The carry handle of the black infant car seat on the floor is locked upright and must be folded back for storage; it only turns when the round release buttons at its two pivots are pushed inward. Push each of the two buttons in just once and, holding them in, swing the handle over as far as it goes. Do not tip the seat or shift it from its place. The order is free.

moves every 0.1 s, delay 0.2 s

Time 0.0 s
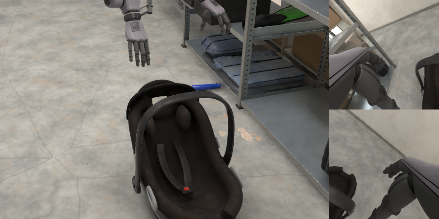C531 R477693670500600500531500405096t515488623i526605624m505606625r484606622l460602603e419606747 L554698750502600493416505553096t515512623i526395624m505394625r484394622l460398603e498616832

hold
Lm500502500
Lm500519499r501511501l500502501
Lm500544485r504542494l505524507
Lm500556462r505563467l511553495
Li500501500m500542456r504552447l512561467
Lm500519468r501524456l507540453
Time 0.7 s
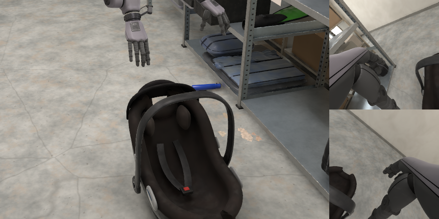C531 R477693670500600500531500405096t515488623i526605624m505606625r484606622l460602603e419606747 L554698750502600493416505553081t515512623i526395624m505438610r488436615l466424610e498616832

Lr500505478l502512465
Li500499500m500501493r500501493l499499484
Lm500500495r500500495l500499494
Rm500498500 Lr500499496
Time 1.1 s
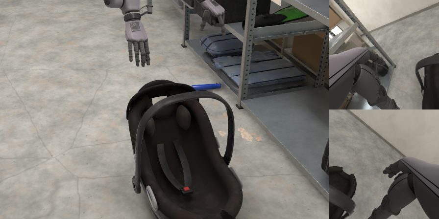C531 R477693670500600500531500405096t515488623i526605624m505606625r484606622l460602603e419606747 L554698750502600493416505553071t515512623i526395624m505457578r489461570l473463563e498616832

Rm500481499r501490501l500498501 Ll500500498
Rm500456485r504458494l505476507
Rm500444462r505437467l511447495
Ri500499500m500458456r504448447l512439467
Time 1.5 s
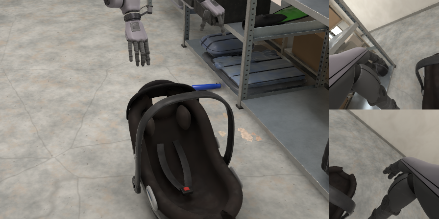C531 R477693670500600500531500405092t515488623i526605624m505585623r485591623l462596606e419606747 L554698750502600493416505553072t515512623i526395625m505456574r489460566l473462560e498616832

Rm500481468r501476456l507460453
Rr500495478l502488465
Ri500501500m500498493r500499493l499502484
Rm500500495r500500495l500501494
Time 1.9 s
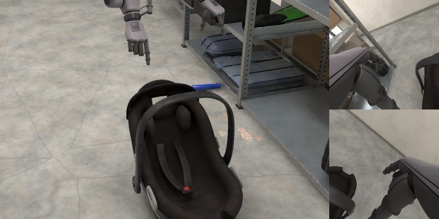C531 R477693670500600500531500405071t515488623i526604625m505544579r489540571l473536566e419606747 L554698750502600493416505553072t515512623i526395625m505456574r489460566l473462560e498616832

Rl500500496 L501499503500500502500
L503497508499499504500
L503494512499499508500
L500492515499500512500
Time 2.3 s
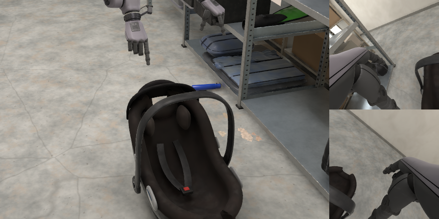C531 R477693670500600500531500405072t515488623i526605625m505544574r489540567l473537560e419606746 L555697752499600492415503553072t515512623i526395625m505456574r489460566l473462560e499616834

L495491514498501514500
L490490511497503514500
L485489507497504514500
L482488505497506514500
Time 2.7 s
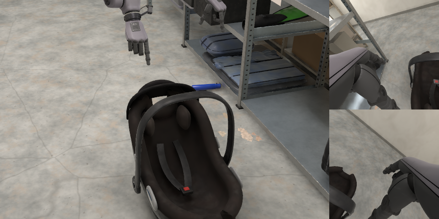C531 R477693670500600500531500405072t515488623i526605625m505544574r489540566l473537560e419606746 L552693757479597489417488555072t515512623i526395625m505456574r489460566l473462560e505613842

L482489503497506512500
L485490502498505509500
L490494501499503506500
hold
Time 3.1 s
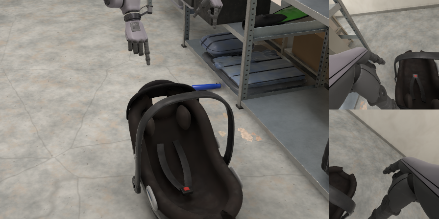C531 R477693670500600500531500405072t515488623i526605625m505544574r489540566l473537560e419606746 L544688759462592488425477562072t515512623i526395625m505456574r489460566l473462560e508610848

hold
L500500500
hold
R498501499499501500500
R494502497498503499500
R490502495497504499500
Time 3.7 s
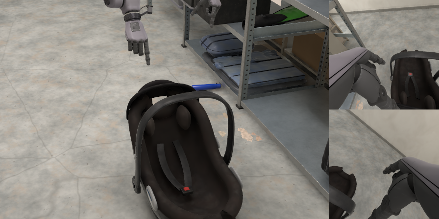C531 R477693670500600500531500405072t515488623i526605625m505544574r489540566l473537560e419606747 L543688759460591488426475563072t515512623i526395625m505456574r489460566l473462560e509609849

R486503493495505499500
R483503491493507498500
R479504490492508497500
R476503490491508496500
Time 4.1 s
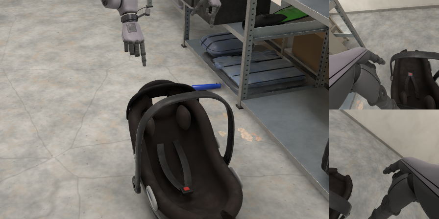C531 R472694668502600494524494403072t515488623i526605625m505544574r489540566l473537560e416608748 L543688759460591488426475562072t515512623i526395625m505456574r489460566l473462560e509609849

R474502489489508495500
R472501490488508494500
R471499491488507493500
R471497492488505492500
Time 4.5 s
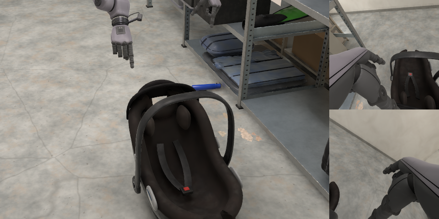C531 R461695662507597479511478403072t515488623i526605625m505544574r489540566l473537560e411611753 L543688759460591488426475562072t515512623i526395625m505456574r489460566l473462560e509609849

R470496494488504491500
R471495498489502490500
R472494502490499489500
R473494506492497488500
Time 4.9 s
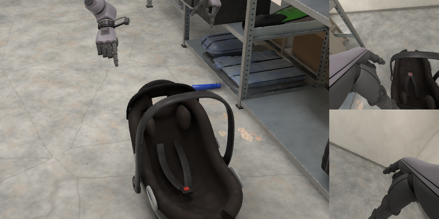C531 R449694659517590461500460408072t515488623i526605625m505544574r489540566l473537560e403615759 L543688759460591488426475562072t515512623i526395625m505456574r489460566l473462560e509609849

R475494510494495488500
R475494514497494488500e479505521
R476495518500492488500e479504521
R477497521504491490500e478502521
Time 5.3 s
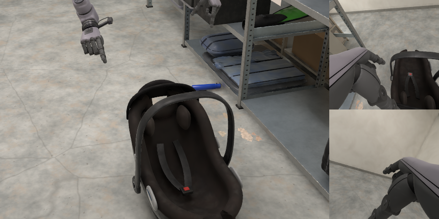C531 R438691662535581453498451413072t515488623i526605625m505544574r489540566l473537560e393617768 L543688759460591488426475563072t515512623i526395625m505456574r489460566l473462560e509609849

R476499524507492491500
R476500527510492493500
R474502529513493495500
R473502528515495496500
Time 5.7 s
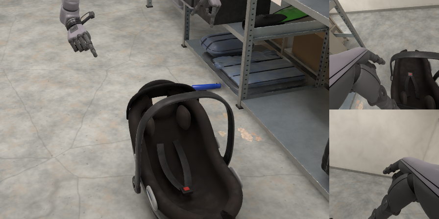C531 R428690672552578465502458409072t515488623i526605625m505544574r489540566l473537560e383618777 L543688759460591488426475563072t515512623i526395625m505456574r489460566l473462560e509609849

R472503529516497498500
R470503528517499500500
R469502527518501502500
R469501524517503504500
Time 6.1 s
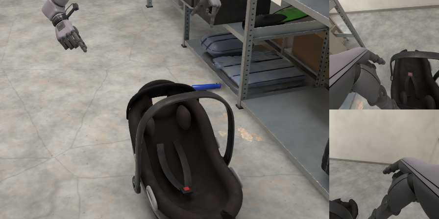C531 R416691686557581487508479402072t515488623i526605625m505544574r489540566l473537560e373616786 L543688759460591488426475563072t515512623i526395625m505456574r489460566l473462560e509609849

R470500522515505505500
R470499521514507506500
R470498518513508506500
R472497515511508506500
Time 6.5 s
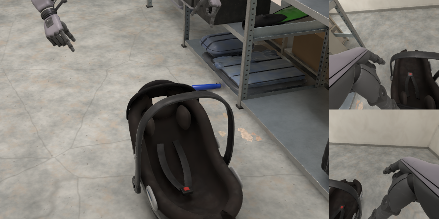C531 R402691697552585505503504400072t515488623i526605625m505544574r489540566l473537560e365614793 L543688759460591488426475563072t515512623i526395625m505456574r489460566l473462560e509609849

R475496512509508506500
R479495510507508506500
R482495507506508506500
R484496506504507505500
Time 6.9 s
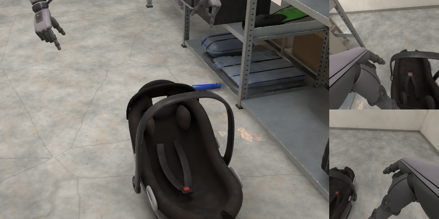C531 R390690704545588513489520403072t515488623i526605625m505544574r489540566l473537560e359611797 L543688759460591488426475563072t515512623i526395625m505456574r489460566l473462560e509609849

R488496504503505504500
R492498504502503503500
R495499502501502501500
hold
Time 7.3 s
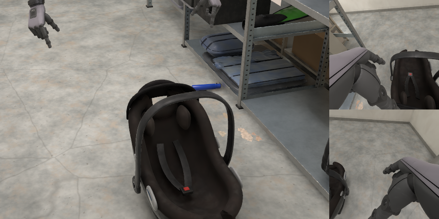C531 R383688707540590514478525405072t515488623i526605625m505544574r489540566l473537560e357609799 L543688759460591488426475562072t515512623i526395625m505456574r489460566l473462560e509609849

hold
hold
hold
B503501500
B510503500
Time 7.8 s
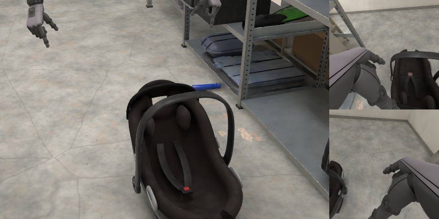C531 R382688707540591514477525406072t515488623i526605625m505544574r489540566l473537560e356609799 L543688759460591488426475562072t515512623i526395625m505456574r489460566l473462560e509609849

B518506501
B526509502
B533512502
R501499499 B541515502
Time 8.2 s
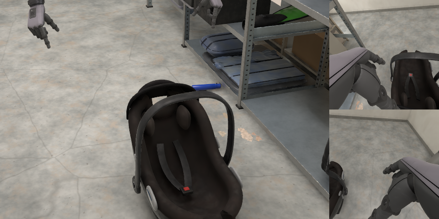C531 R386688702540591514477525406072t515488623i526605625m505544574r489540566l473537560e361609793 L546688755460591488426475562072t515512623i526395625m505456574r489460566l473462560e513609843

B547517502
B551518502
B556520502
B560521503
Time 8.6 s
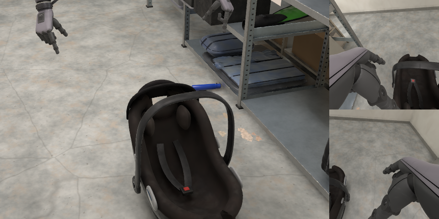C531 R399688686540590515478525406072t515488623i526605625m505544574r489540566l473537560e374609776 L559688740460591488425476562072t515512623i526395625m505456574r489460566l473462560e526609827

B562522503
B564523503
B566523503
B565522503
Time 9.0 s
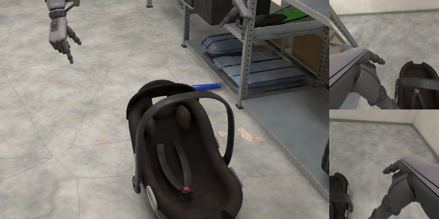C531 R417688663540591515479525406072t515488623i526605625m505544574r489540566l473537560e392609752 L576688718460591487425475561072t515512623i526395625m505456574r489460566l473462560e544609804

B563522503
B560522503
B559521503
B555519503
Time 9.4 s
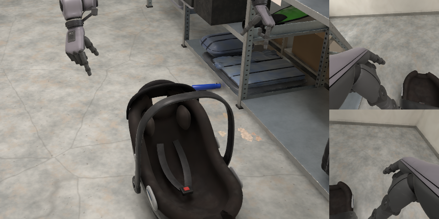C531 R437688639540591515480525405072t515488623i526605625m505544574r489540566l473537559e411609728 L596688695460591487424475561072t515512623i526395625m505456574r489460566l473462560e562609782

B550518502
B543516502
B537513502
B529510501
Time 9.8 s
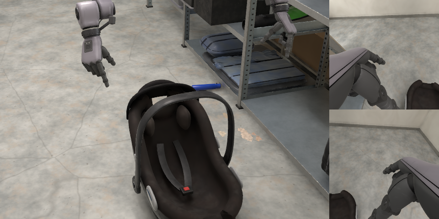C531 R454688619540591516480525405072t515488623i526605625m505544574r489540566l473537560e426609709 L612688677460591487424476560072t515512623i526395625m505456574r489460566l473462560e577609764

B522507501
B514505501
B507502500
hold
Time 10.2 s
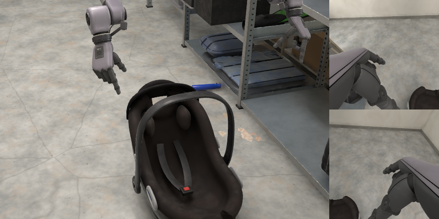C531 R462688609539591516481525405072t515488623i526605625m505544574r489540566l473537560e433609700 L620688667460591487424475560072t515512623i526395625m505456574r489460566l473462560e583609755

hold
hold
hold
hold
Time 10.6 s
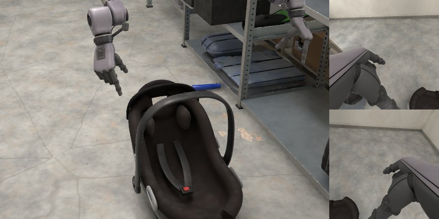C531 R462688609539591516481525405072t515488623i526605625m505544574r489540566l473537560e433609700 L620688667460591487424475560072t515512623i526395625m505456574r489460566l473462560e583609755

hold
R500501500
R500503500e500503500 L500503500e500503500
R500507500e500507500 L500507500e500507500
R500511500e500512500 L500511500e500512500
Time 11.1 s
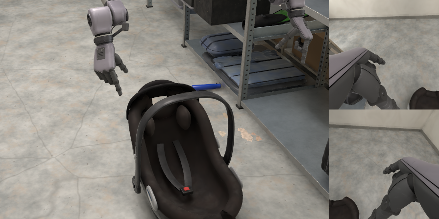C531 R462688609539591516481525405072t515488623i526605625m505544574r489540566l473537560e433610700 L621688667460591487424475560072t515512623i526395625m505456574r489460566l473462560e584610755

R500514500e500515500 L500515500e500515500
R500518500e500518500 L500518500e500518500
R500522500e501521500 L500522500e500521499
R500525500e502523499 L500526500e499523498
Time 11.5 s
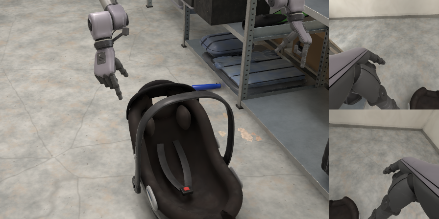C531 R462694609539591516481525405072t515488623i526605625m505544574r489540566l473537560e433616700 L621694667460591487424475560072t515512623i526395625m505456574r489460566l473462560e583616755

R500525500e502522499 L500525500e499522498
R500522500e501521500 L500522500e500521499
R500520500e500521500 L500520500e500520500
R500520500e500520500 L500519500e500520500
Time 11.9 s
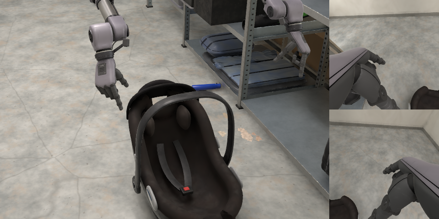C531 R462704609539591516481525405072t515488623i526605625m505544574r489540566l473537560e434626699 L620705667460591487424475560072t515512623i526395625m505456574r489460566l473462560e583626754

R500521500e500520500 L500520500e500520500
R500519500e500520500 L500519500e500520500
R500520500e500521500 L500520500e500521500
R500520500e500521500 L500520500e500521500
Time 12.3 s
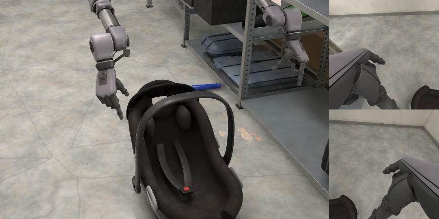C531 R462713609539590516481525405072t515488623i526605625m505544574r489540566l473537560e434634699 L620713667460591487424475560072t515512623i526395625m505456574r489460566l473462560e583634754

R500520500e500520500 L500521500e500520500
R500520500e500520500 L500520500e500520500
R500520500e500520500 L500519500e500520500
R500519500e500520500 L500519500e501520500
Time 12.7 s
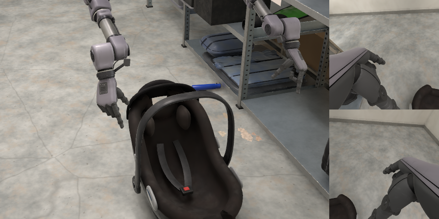C531 R462722608539591516481525405072t515488623i526605625m505544574r489540566l473537560e434643699 L620722667460591487424475560072t515512623i526395625m505456574r489460566l473462560e583644754

R500520500e500520500 L500520500e500520500
R500520500e500520500 L500520500e500520500
R500519500e500520500 L500519500e500520500
R500519500e500519500 L501519500e500520500
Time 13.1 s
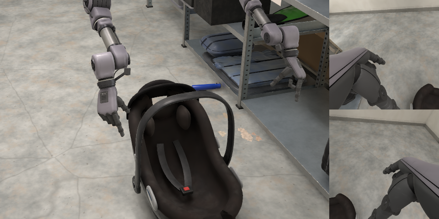C531 R462731608539591516481525405072t515488623i526605625m505544574r489540566l473537560e434652699 L620731667460591487424475560072t515512623i526395625m505456574r489460566l473462560e583652754

R500520500e500520500 L500520500e500520500
R500520500e500520500 L500520500e500520500
R500520500e500520500 L500520500e500520500
R500520500e500520500 L500520500e500520500
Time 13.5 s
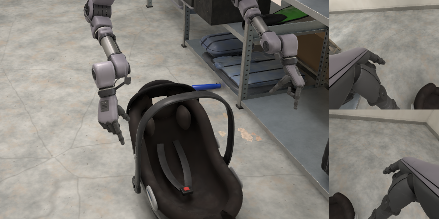C531 R462740608539591516481525405072t515488623i526605625m505544574r489540566l473537560e434661699 L621740667460591487424475560072t515512623i526395625m505456574r489460566l473462560e583661754

R500520500e500520500 L500520500e500520500
R500520500e500520500 L500520500e500520500
R500519500e500520500 L500519500e500520500
R500519500e500520501 L500519500e500520500
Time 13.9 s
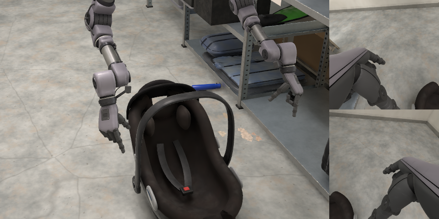C531 R462749608539590516481525405072t515488623i526605625m505544574r489540566l473537560e434670699 L621749667460591487424475560072t515512623i526395625m505456574r489460566l473462560e583670754

R500520500e500520500 L500520500e500520500
R500519500e500520500 L500519500e500520500
R500516500e498519501 L500516500e501519502
R500512500e497517502 L500512500e501517503
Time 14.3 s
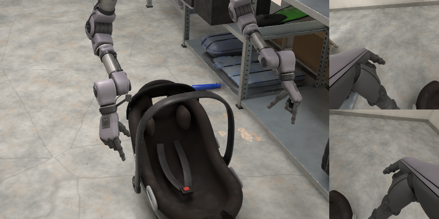C531 R462758608539591516481525405072t515488623i526605625m505544574r489540566l473537560e434679699 L621758667460591487424475560072t515512623i526395625m505456574r489460566l473462560e583679754

R500508500e498511501 L500509500e501511502
R500504500
hold
hold
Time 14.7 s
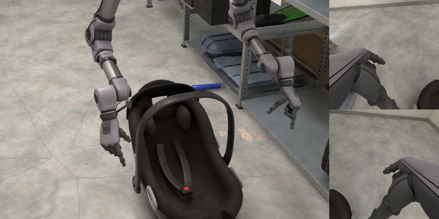C531 R462762609540591516481525405072t515488623i526605625m505544574r489540566l473537560e433684700 L621762667460591487424475560072t515512623i526395625m505456574r489460566l473462560e584684755

hold
hold
R500502500 L500502500
R500505500e500505500 L500505500e500505500
R500509500e499510500 L500509500e500510501
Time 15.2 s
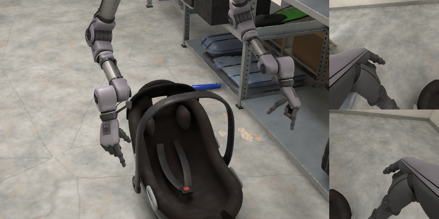C531 R462762609539591516481525405072t515488623i526605625m505544574r489540566l473537560e433684700 L621762667460591487424475560072t515512623i526395625m505456574r489460566l473462560e584684755

R500512500e499513500 L500513500e500513501
R500516500e500516500 L500516500e500516500
R500520500e501519500 L500520500e500519500
R500524500e502521499 L500523500e499521499
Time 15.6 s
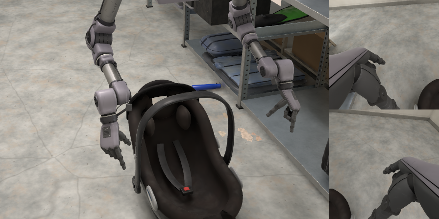C531 R462767609539591516481525405072t515488623i526605625m505544574r489540566l473537559e433689700 L621767667460591487424475560072t515512623i526395625m505456574r489460566l473462560e584689755

R500526500e502522499 L500526500e499522498
R500523500e501521499 L500523500e499521498
R500521500e500520500 L500521500e500520500
R500520500e500520500 L500520500e500520500
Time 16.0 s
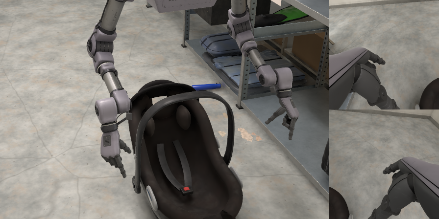C531 R462777609539590516481525405072t515488623i526605625m505544574r489540566l473537560e434699699 L621778667460591487424475560072t515512623i526395625m505456574r489460566l473462560e583699754

R500520500e500520500 L500520500e500520500
R500519500e500519500 L500518500e500519500
R500518500e500519500 L500518500e500519500
R500518500e499520501 L500519500e500520500
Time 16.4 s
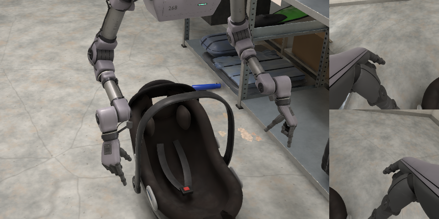C531 R462786609539590516481525405072t515488623i526605625m505544574r489540566l473537560e434707699 L621786667460591487424475560072t515512623i526395625m505456574r489460566l473462560e583707754

R500520500e500520500 L500520500e500520500
R500521500e500520500 L500520500e500520500
R500521500e500520500 L500521500e500520499
R500520500e500520500 L500521500e500521500
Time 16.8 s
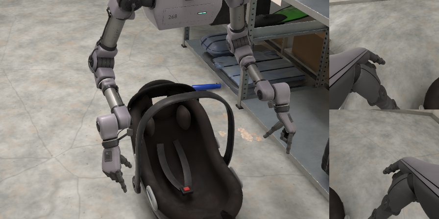C531 R462795609539591516481525405072t515488623i526605625m505544574r489540566l473537560e434716699 L620795667460591487424475560072t515512623i526395625m505456574r489460566l473462560e583716754

R500519500e500520500 L500519500e500520500
R500519500e500520500 L500519500e500520501
R500520500e500520500 L500520500e500520500
R500520500e500520500 L500520500e500520500
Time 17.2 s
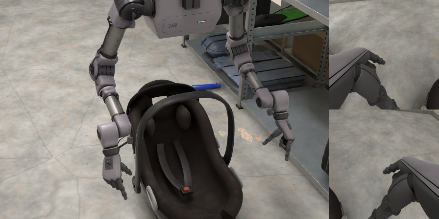C531 R462804608539591516481525405072t515488623i526605625m505544574r489540566l473537560e434725699 L620804667460591487424475560072t515512623i526395625m505456574r489460566l473462560e583725754

R500520500e500520500 L500520500e500520500
R500521500e500520500 L500520500e500520500
R500520500e500520500 L500520500e500520500
R500518500e500519500 L500519500e500520500
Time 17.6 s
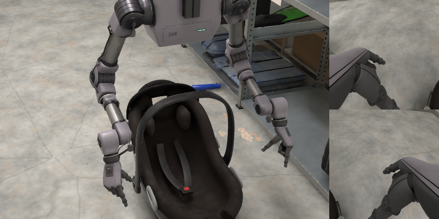C531 R462813608539591516481525405072t515488623i526605625m505544574r489540566l473537560e434734699 L620813667460591487424475560072t515512623i526395625m505456574r489460566l473462560e583734754

R500519500e499519501 L500519500e500519500
R500520500e500520500 L500520500e500520500
R500521500e500521500 L500520500e500521500
R500520500e500520500 L500520500e500520500
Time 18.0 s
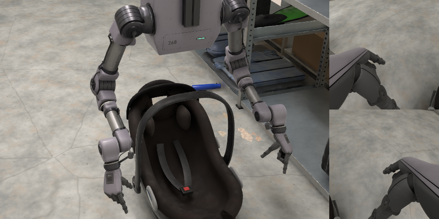C531 R462822608539591516481525405072t515488623i526605625m505544574r489540566l473537560e434743699 L620822667460591487424475560072t515512623i526395625m505456574r489460566l473462560e583743754

R500520500e500520500 L500521500e500520500
R500519500e500520500 L500520500e500520500
R500519500e499520501 L500519500e501520501
R500516500e498519501 L500515500e501519503
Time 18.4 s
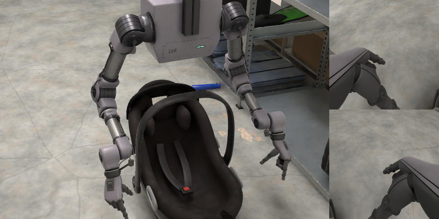C531 R462832608539591516481525405072t515488623i526605625m505544574r489540566l473537560e434752699 L620832667460591487424475560072t515512623i526395625m505456574r489460566l473462560e583752754

R500512500e497515501 L500511500e501515503
R500507500e499509501 L500507500e501509501
R500503500 L500503500
hold
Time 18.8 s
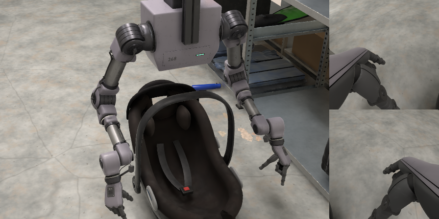C531 R462837609540590516481525405072t515488623i526605625m505544574r489540566l473537560e433758700 L620837667460591487424476560072t515512623i526395625m505456574r489460566l473462560e584758755

hold
hold
R500501504504502500500 L498502503503498502500
R499503508508505500500 L496503507506495505500
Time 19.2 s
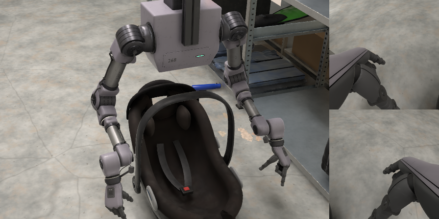C531 R462837608539591516481525405072t515488623i526605625m505544574r489540566l473537560e433758700 L621837667460591487424475560072t515512623i526395625m505456574r489460566l473462560e584758755

R499504511512507500500 L494504509509493508500
R498505514514509500500 L492505511511491509500
R498505516516510501500 L491505513512490510500
R498505517517510501500 L491505514513490511500
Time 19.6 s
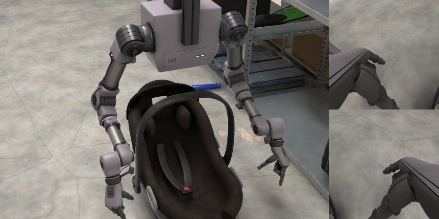C531 R462838613541588525473538411072t515488623i526605625m505544574r489540566l473537560e434759699 L618838670453588492422463550072t515512623i526395625m505456574r489460566l473462560e584759754

R498505516516509500500 L492505514513491511500
R498506516516509500500 L492505513513491510500
R498506515516509501500 L492505513513491510500
R498505515516510501500 L491506513512491510500
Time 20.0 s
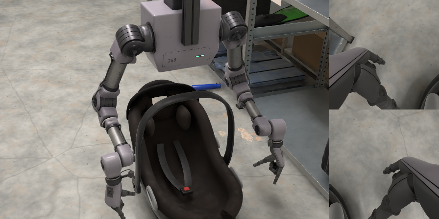C531 R461840621546580539461557428072t515488623i526605625m505544574r489540566l473537560e434760696 L614840677440580500423443529072t515512623i526395625m505456574r489460566l473462560e585760751

R498505516516510500500 L492506513512491510500
R497506517517509500500 L492506514513490510500
R497506516516509500500 L492506514513490510500
R497506516516510500500 L491505513512491510500
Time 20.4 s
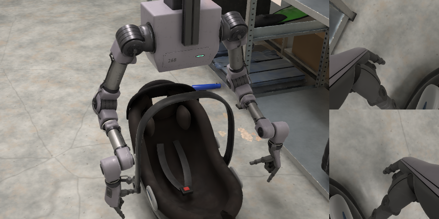C531 R461842628552569550451572451072t515488623i526605625m505544574r489540566l473537559e435760692 L609842682428570505431428506072t515512623i526395625m505456574r489460566l473462560e587761748

R498506517516510501500 L491505514512491510500
R498506517516509501500 L491506515513490511500
R498505517516509500500 L492506514512491510500
R498506517516509500500 L491506514512491510500
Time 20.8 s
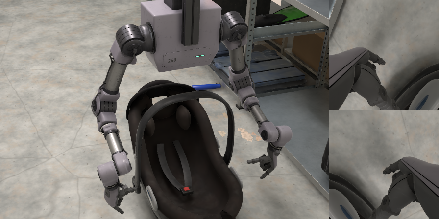C531 R460844636560557557445581477072t515488623i526605625m505544574r489540566l473537559e435761689 L605844689418557505443420482072t515512623i526395625m505456574r489460566l473462560e590761745

R497506517516509500500 L490506514513490510500
R497505516516509500500 L491506514512490510500
R497506517516510501500 L491506515512491510500
R497506518516510501500 L492505515512491510500
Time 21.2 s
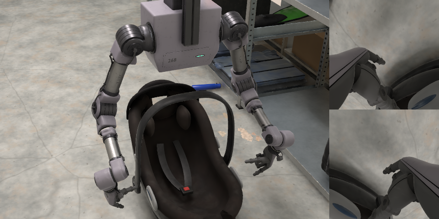C531 R459846644569542560444583506072t515488623i526605625m505544574r489540566l473537560e435761684 L601846695409543502461418459072t515512623i526395625m505456574r489460566l473462560e592762741

R498506518516509500500 L492505515512491510500
R498506517516509500500 L491506515512491510500
R498505517516509500500 L490506514513491510500
R497505518516509500500 L490506514513491510500
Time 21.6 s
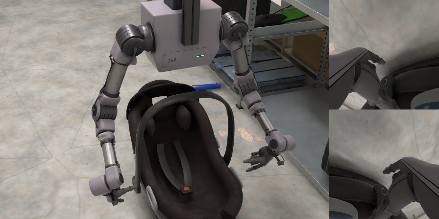C531 R459848651577528557447578534072t515488623i526605625m505544574r489540566l473537560e437762679 L596848701404528495481422440072t515512623i526395625m505456574r489460566l473462560e595762737

R497506518515509501500 L490506515512490510500
R498506517515509501500 L491505515511491510500
R499504516513508500500 L493504513510493508500
R500503511509506500500 L495503508508495506500
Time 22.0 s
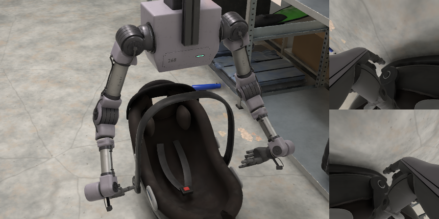C531 R458850659585515550453566559072t515488623i526605625m505544574r489540566l473537560e440763672 L592850707402515484503434425072t515512623i526395625m505456574r489460566l473462560e597763728

R499502505505503500500 L497502504504497503500
hold
hold
hold
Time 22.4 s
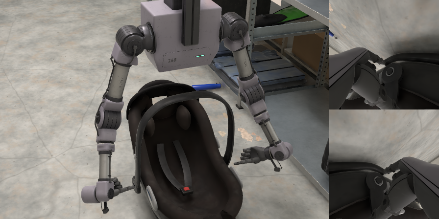C531 R458851663589509545459558570072t515488623i526605625m505544574r489540566l473537560e442763667 L590851710403509478513442420072t515512623i526395625m505456574r489460566l473462560e599763723

R500500501
hold
R503499503 L495500500
R509499508500500501500 L487499500
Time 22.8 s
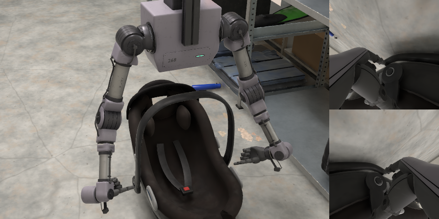C531 R458851663589509545459558570072t515488623i526605625m505544574r489540566l473537560e442763668 L590851711403509478512442420072t515512623i526395625m505456574r489460566l473462560e599763723

R512499513 L482498500500501500500
R512499514 L482499501
R512499510 L485500499
R511499504 L489500496
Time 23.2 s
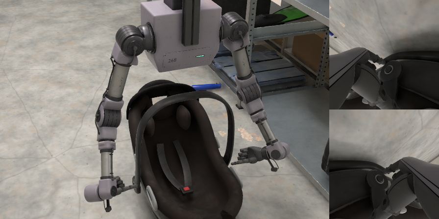C531 R462851667589510545458558570072t515488623i526605625m505544574r489540566l473537560e441763676 L584851710403509479512442420072t515512623i526395625m505456574r489460566l473462560e594764729

R511500501 L491499494
R510500502 L491500495
R510500504 L490500497
R511500505 L489500497
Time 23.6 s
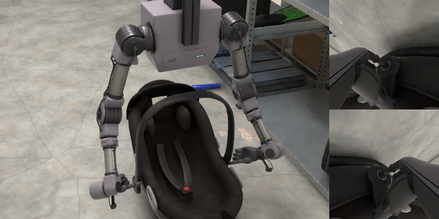C531 R467850669589510545458558570072t515488623i526606624m505544574r489540566l473537560e442764679 L579850709403509479512442420072t515512623i526395625m505456574r489460566l473462560e591764731

R512501505i500498501 L489500497i500502501
R513501506i500497501 L487500497
R513501507i499495502 L487501498
Ri499493503 L488501499i499506502
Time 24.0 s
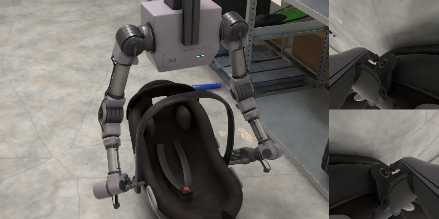C531 R469850669588512547456557569073t515488623i526609623m505544574r489540566l473537560e443764681 L577850708403511481509442419073t515512623i526392623m505456574r489460566l473462560e588764733

Ri499491503 Li499507503
Ri499490504 Li499509503
Ri499490504
R509500508499503495500i499489504 L488500500497497503500i499509503
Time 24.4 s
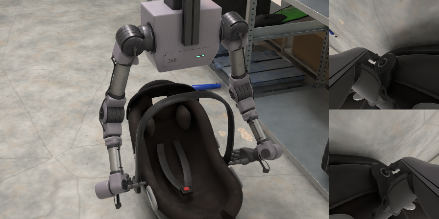C531 R469850669587513548454557568074t515488623i526610623m505544574r489540566l473537560e444764682 L576850707402513482508443418074t515512623i526391623m505456574r489460566l473462560e588764733

R509499508497503494500i499488504 L488499501494497502500i499509503
R509499509495503493500i499488504 L487499502492496502500i499510503
R508498510494504493500i499487504 L487498502491496502500
R509498509493504492500 L487497501490497502500i499509503
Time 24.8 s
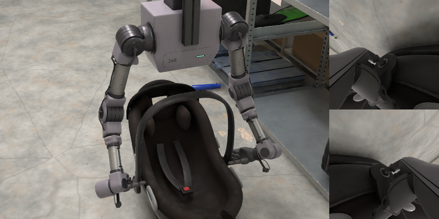C531 R469850670587514548454560565073t515488623i526608623m505544574r489540566l473537560e442764685 L576850708403514482506440421072t515512623i526393624m505456574r489460566l473462560e587764737

R508497510492503491500i499487504 L487497502488497501500i499509503
R508497510490503491500i499486504 L487497503487497501500
R508497512488503491500 L487497504485497501500i499510503
R507496514486503490500t493501500i498485504 L486496505483497500500i499511503
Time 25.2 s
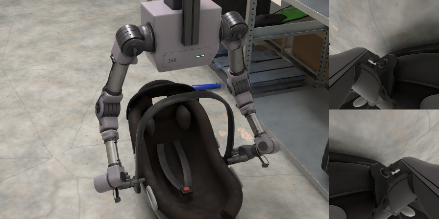C531 R468849671587516546457570557073t519487623i526607624m505544574r489540566l473537560e437761692 L576849710403516480503430429073t517513623i526393624m505456574r489460566l473462560e586762746

R506496515485503489500t492501500 L486496507482497499500t494499500
R506496515484502489500t491501500i498484504 L486497507482497499500t493499500i499513504
R506497515484501489500t490502500i498484505 L486498507481498499500t492499500
R506497515484501488500t489502500i498483505 L486498508481498499500t492498500i499514504
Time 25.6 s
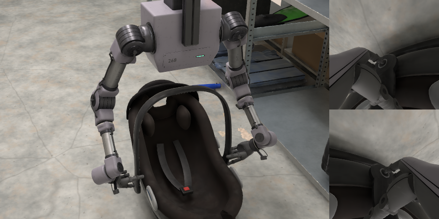C531 R468848674589518543463583542074t522487623i526607624m505544574r489540566l473537560e430756702 L575848712404518477497417444074t520513623i526393624m505456574r489460566l473462560e585757758

R506498515484502489500t488503500 L486498508481498499500
R506499516484502489500t488502500i498482505 L486499508481498499500t493497500i499514504
R506499516484501488500t488503500 L487500508481499500500
R506499515485501489500 L487501508482499500500t495496501
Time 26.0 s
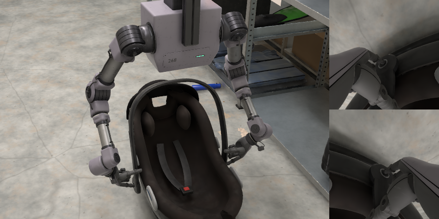C531 R466847677590520539470593521073t518487623i526606624m505544574r489540566l473537560e425751710 L574847715406521473490407465074t516514622i526393624m505456574r489460566l473462560e584751768

R506500515486501489500i498483504 L486501507482499500500i499514504
R506501515487500489500t493505501 L486501506483499500500t498495502
R506501514488500489500i498482505 L487501505485500501500
R506501513490500490500t495505501 L487501504487500502500t499495501
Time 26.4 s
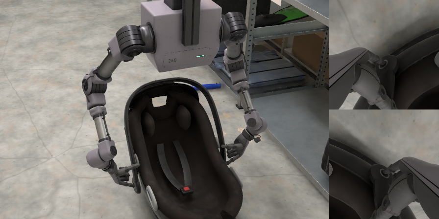C531 R465847680591521535478597499074t513486622i526606624m505544574r489540566l473537560e421746716 L573847719407521469482402487073t512514622i526395625m505456574r489460566l473462560e583746774

R506501512491500491500t495506502 L488502504488500502500t500495501
R506501511493500492500i498481505 L488502503490500503500
R507501510495499492500t494507502 L488501502492501503500t499494502i499512503
R507501510i498481505 L488501501494501503500t496493502
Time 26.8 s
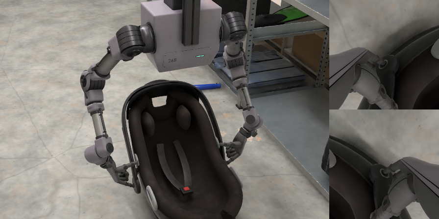C531 R464847682593521531483597484075t516485622i526606624m505544574r489540566l473537560e420743718 L572847721409521465477403503073t516514622i526396625m505456574r489460566l473462560e583744777

R508501509498499494500t490511503
Rt489511503 Lt493493501
Rt488513503 Lt491493501i499510502
Rt488513503i498482504 Lt490495501i499509502
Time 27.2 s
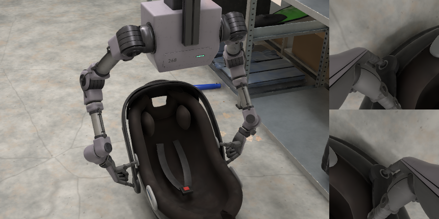C531 R464848682593521530484597482076t518483621i526605625m505544574r489540566l473537560e419743718 L572848722409521464476403505074t519516621i526397625m505456574r489460566l473462560e583743777

R507500507500498494500t487513502 L490500500498502505500t489498500
R505499505503498495500t487513502 L494499499501502506500t488500499
R500499502504498496500t487513502 L499499500502501507500i499508502
R492499499504499496500t489512502 L507499502501501506500i499507501
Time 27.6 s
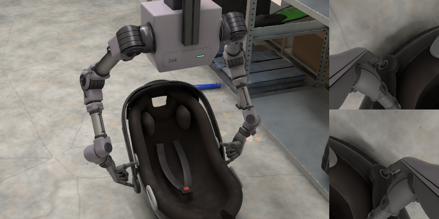C531 R464847682593521530484597484073t517486622i526605625m505544574r489540566l473537560e419743717 L572847721409521465477403503074t516516620i526398625m505456574r489460566l473462560e584744777

R484500496503499496500 L516499506500501504500i499505501
R476500495 L521499509500501503500t499498501i500501500
R476498493499499500500t494507501i499495501 L523497507501501500500t505497503i501491498
R487493488497500504500t502499500i501512498 L517493498502500495500t507497503i501488497
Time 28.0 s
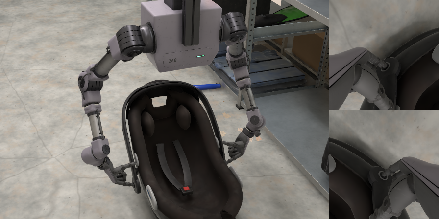C531 R460847679593518532485598489059t510493624i524590628m505544574r489540566l473537560e416744712 L578847722408517465482402500069t507516619i525408628m505456574r489460566l473462560e590744775

R496487481495500509500t508492499i501516496 L515487488503500490500t507498502i501489497
R499482474493500513500t509491498i502514496 L517482480503499485500t504499501
R500479469492501516500t506493499 L520479477504499483500
R500479469492502516500t503496499 L519479477504499483500
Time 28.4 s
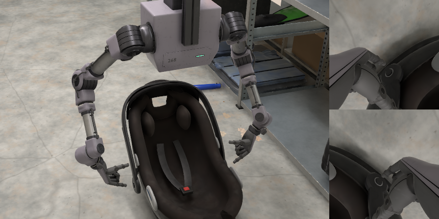C531 R454843673591529531475596484064t511493624i525600626m505544574r489540566l473537560e410738713 L586843720410528467471404496072t514513622i526396625m505456574r489460566l473462560e593739779

R500478469492502516500 L520479476504499482500
R501478469492501516500 L520479476504498482500
R501479470491501516500 L519479476503498482500
R500480470491502516500 L519479476503499482500
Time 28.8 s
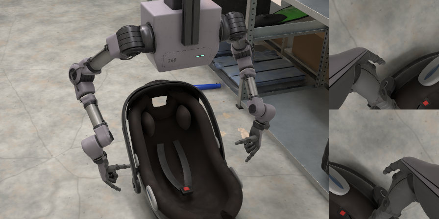C531 R454834660581553525452584474071t515488623i526604624m505544574r489540566l473537559e409735717 L595835710421553469447416490071t515512623i526395625m505456574r489460566l473462560e592736782

R500479469492502517500 L519479476504499482500
R500479469492502517500 L519480476504498482500
R501480469491501517500 L519481476504498482500
R501480470492501517500 L519480476505499482500
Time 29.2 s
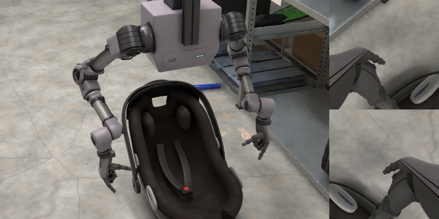C531 R453826646565574516433566466071t515488623i526604624m505544574r489540566l473537559e416740719 L604826700439574471427434485072t515512623i526395625m505456574r489460566l473462560e586740780

R501482473493502515500 L517482479505499484500
R501486478494501512500 L513486483503499487500
R500492487496500508500 L508491489502499491500
R500497495
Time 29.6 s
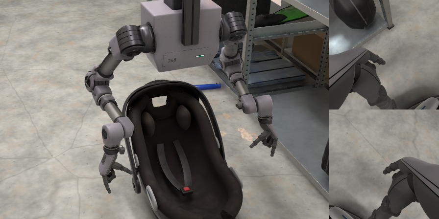C531 R452818633546588505419544461071t515488623i526604624m505544574r489540566l473537559e429749719 L613818690460588475413455479072t515512623i526395625m505456574r489460566l473462560e576749771

hold
L499501501
hold
hold
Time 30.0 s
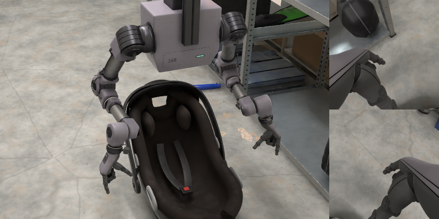C531 R452817631542591503417539460071t515488623i526604624m505544574r489540566l473537559e432750718 L615817689466591476411460478072t515512623i526395625m505456574r489460566l473462560e574751769

hold
L500500499
hold
hold
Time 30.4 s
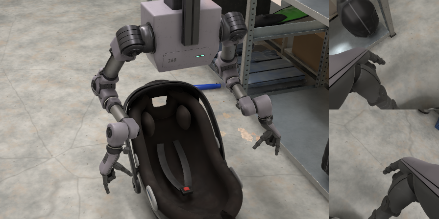C531 R452817631542591503417539460071t515488623i526604624m505544574r489540566l473537559e431750718 L615817689466591476411460478072t515512623i526395625m505456574r489460566l473462560e574751769

hold
hold
hold
hold
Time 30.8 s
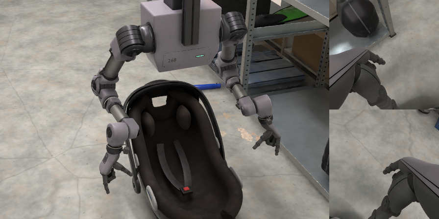C531 R452817631542591503417540460071t515488623i526604624m505544574r489540566l473537559e431750718 L615817688465591476411460478072t515512623i526395625m505456574r489460566l473462560e574751769

hold
hold
hold
hold
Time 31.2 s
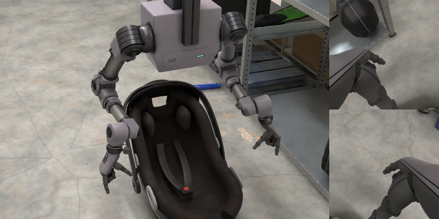C531 R452817631542591503417540460071t515488623i526604624m505544574r489540566l473537559e431750718 L615817688465591476411460478072t515512623i526395625m505456574r489460566l473462560e574751769

done
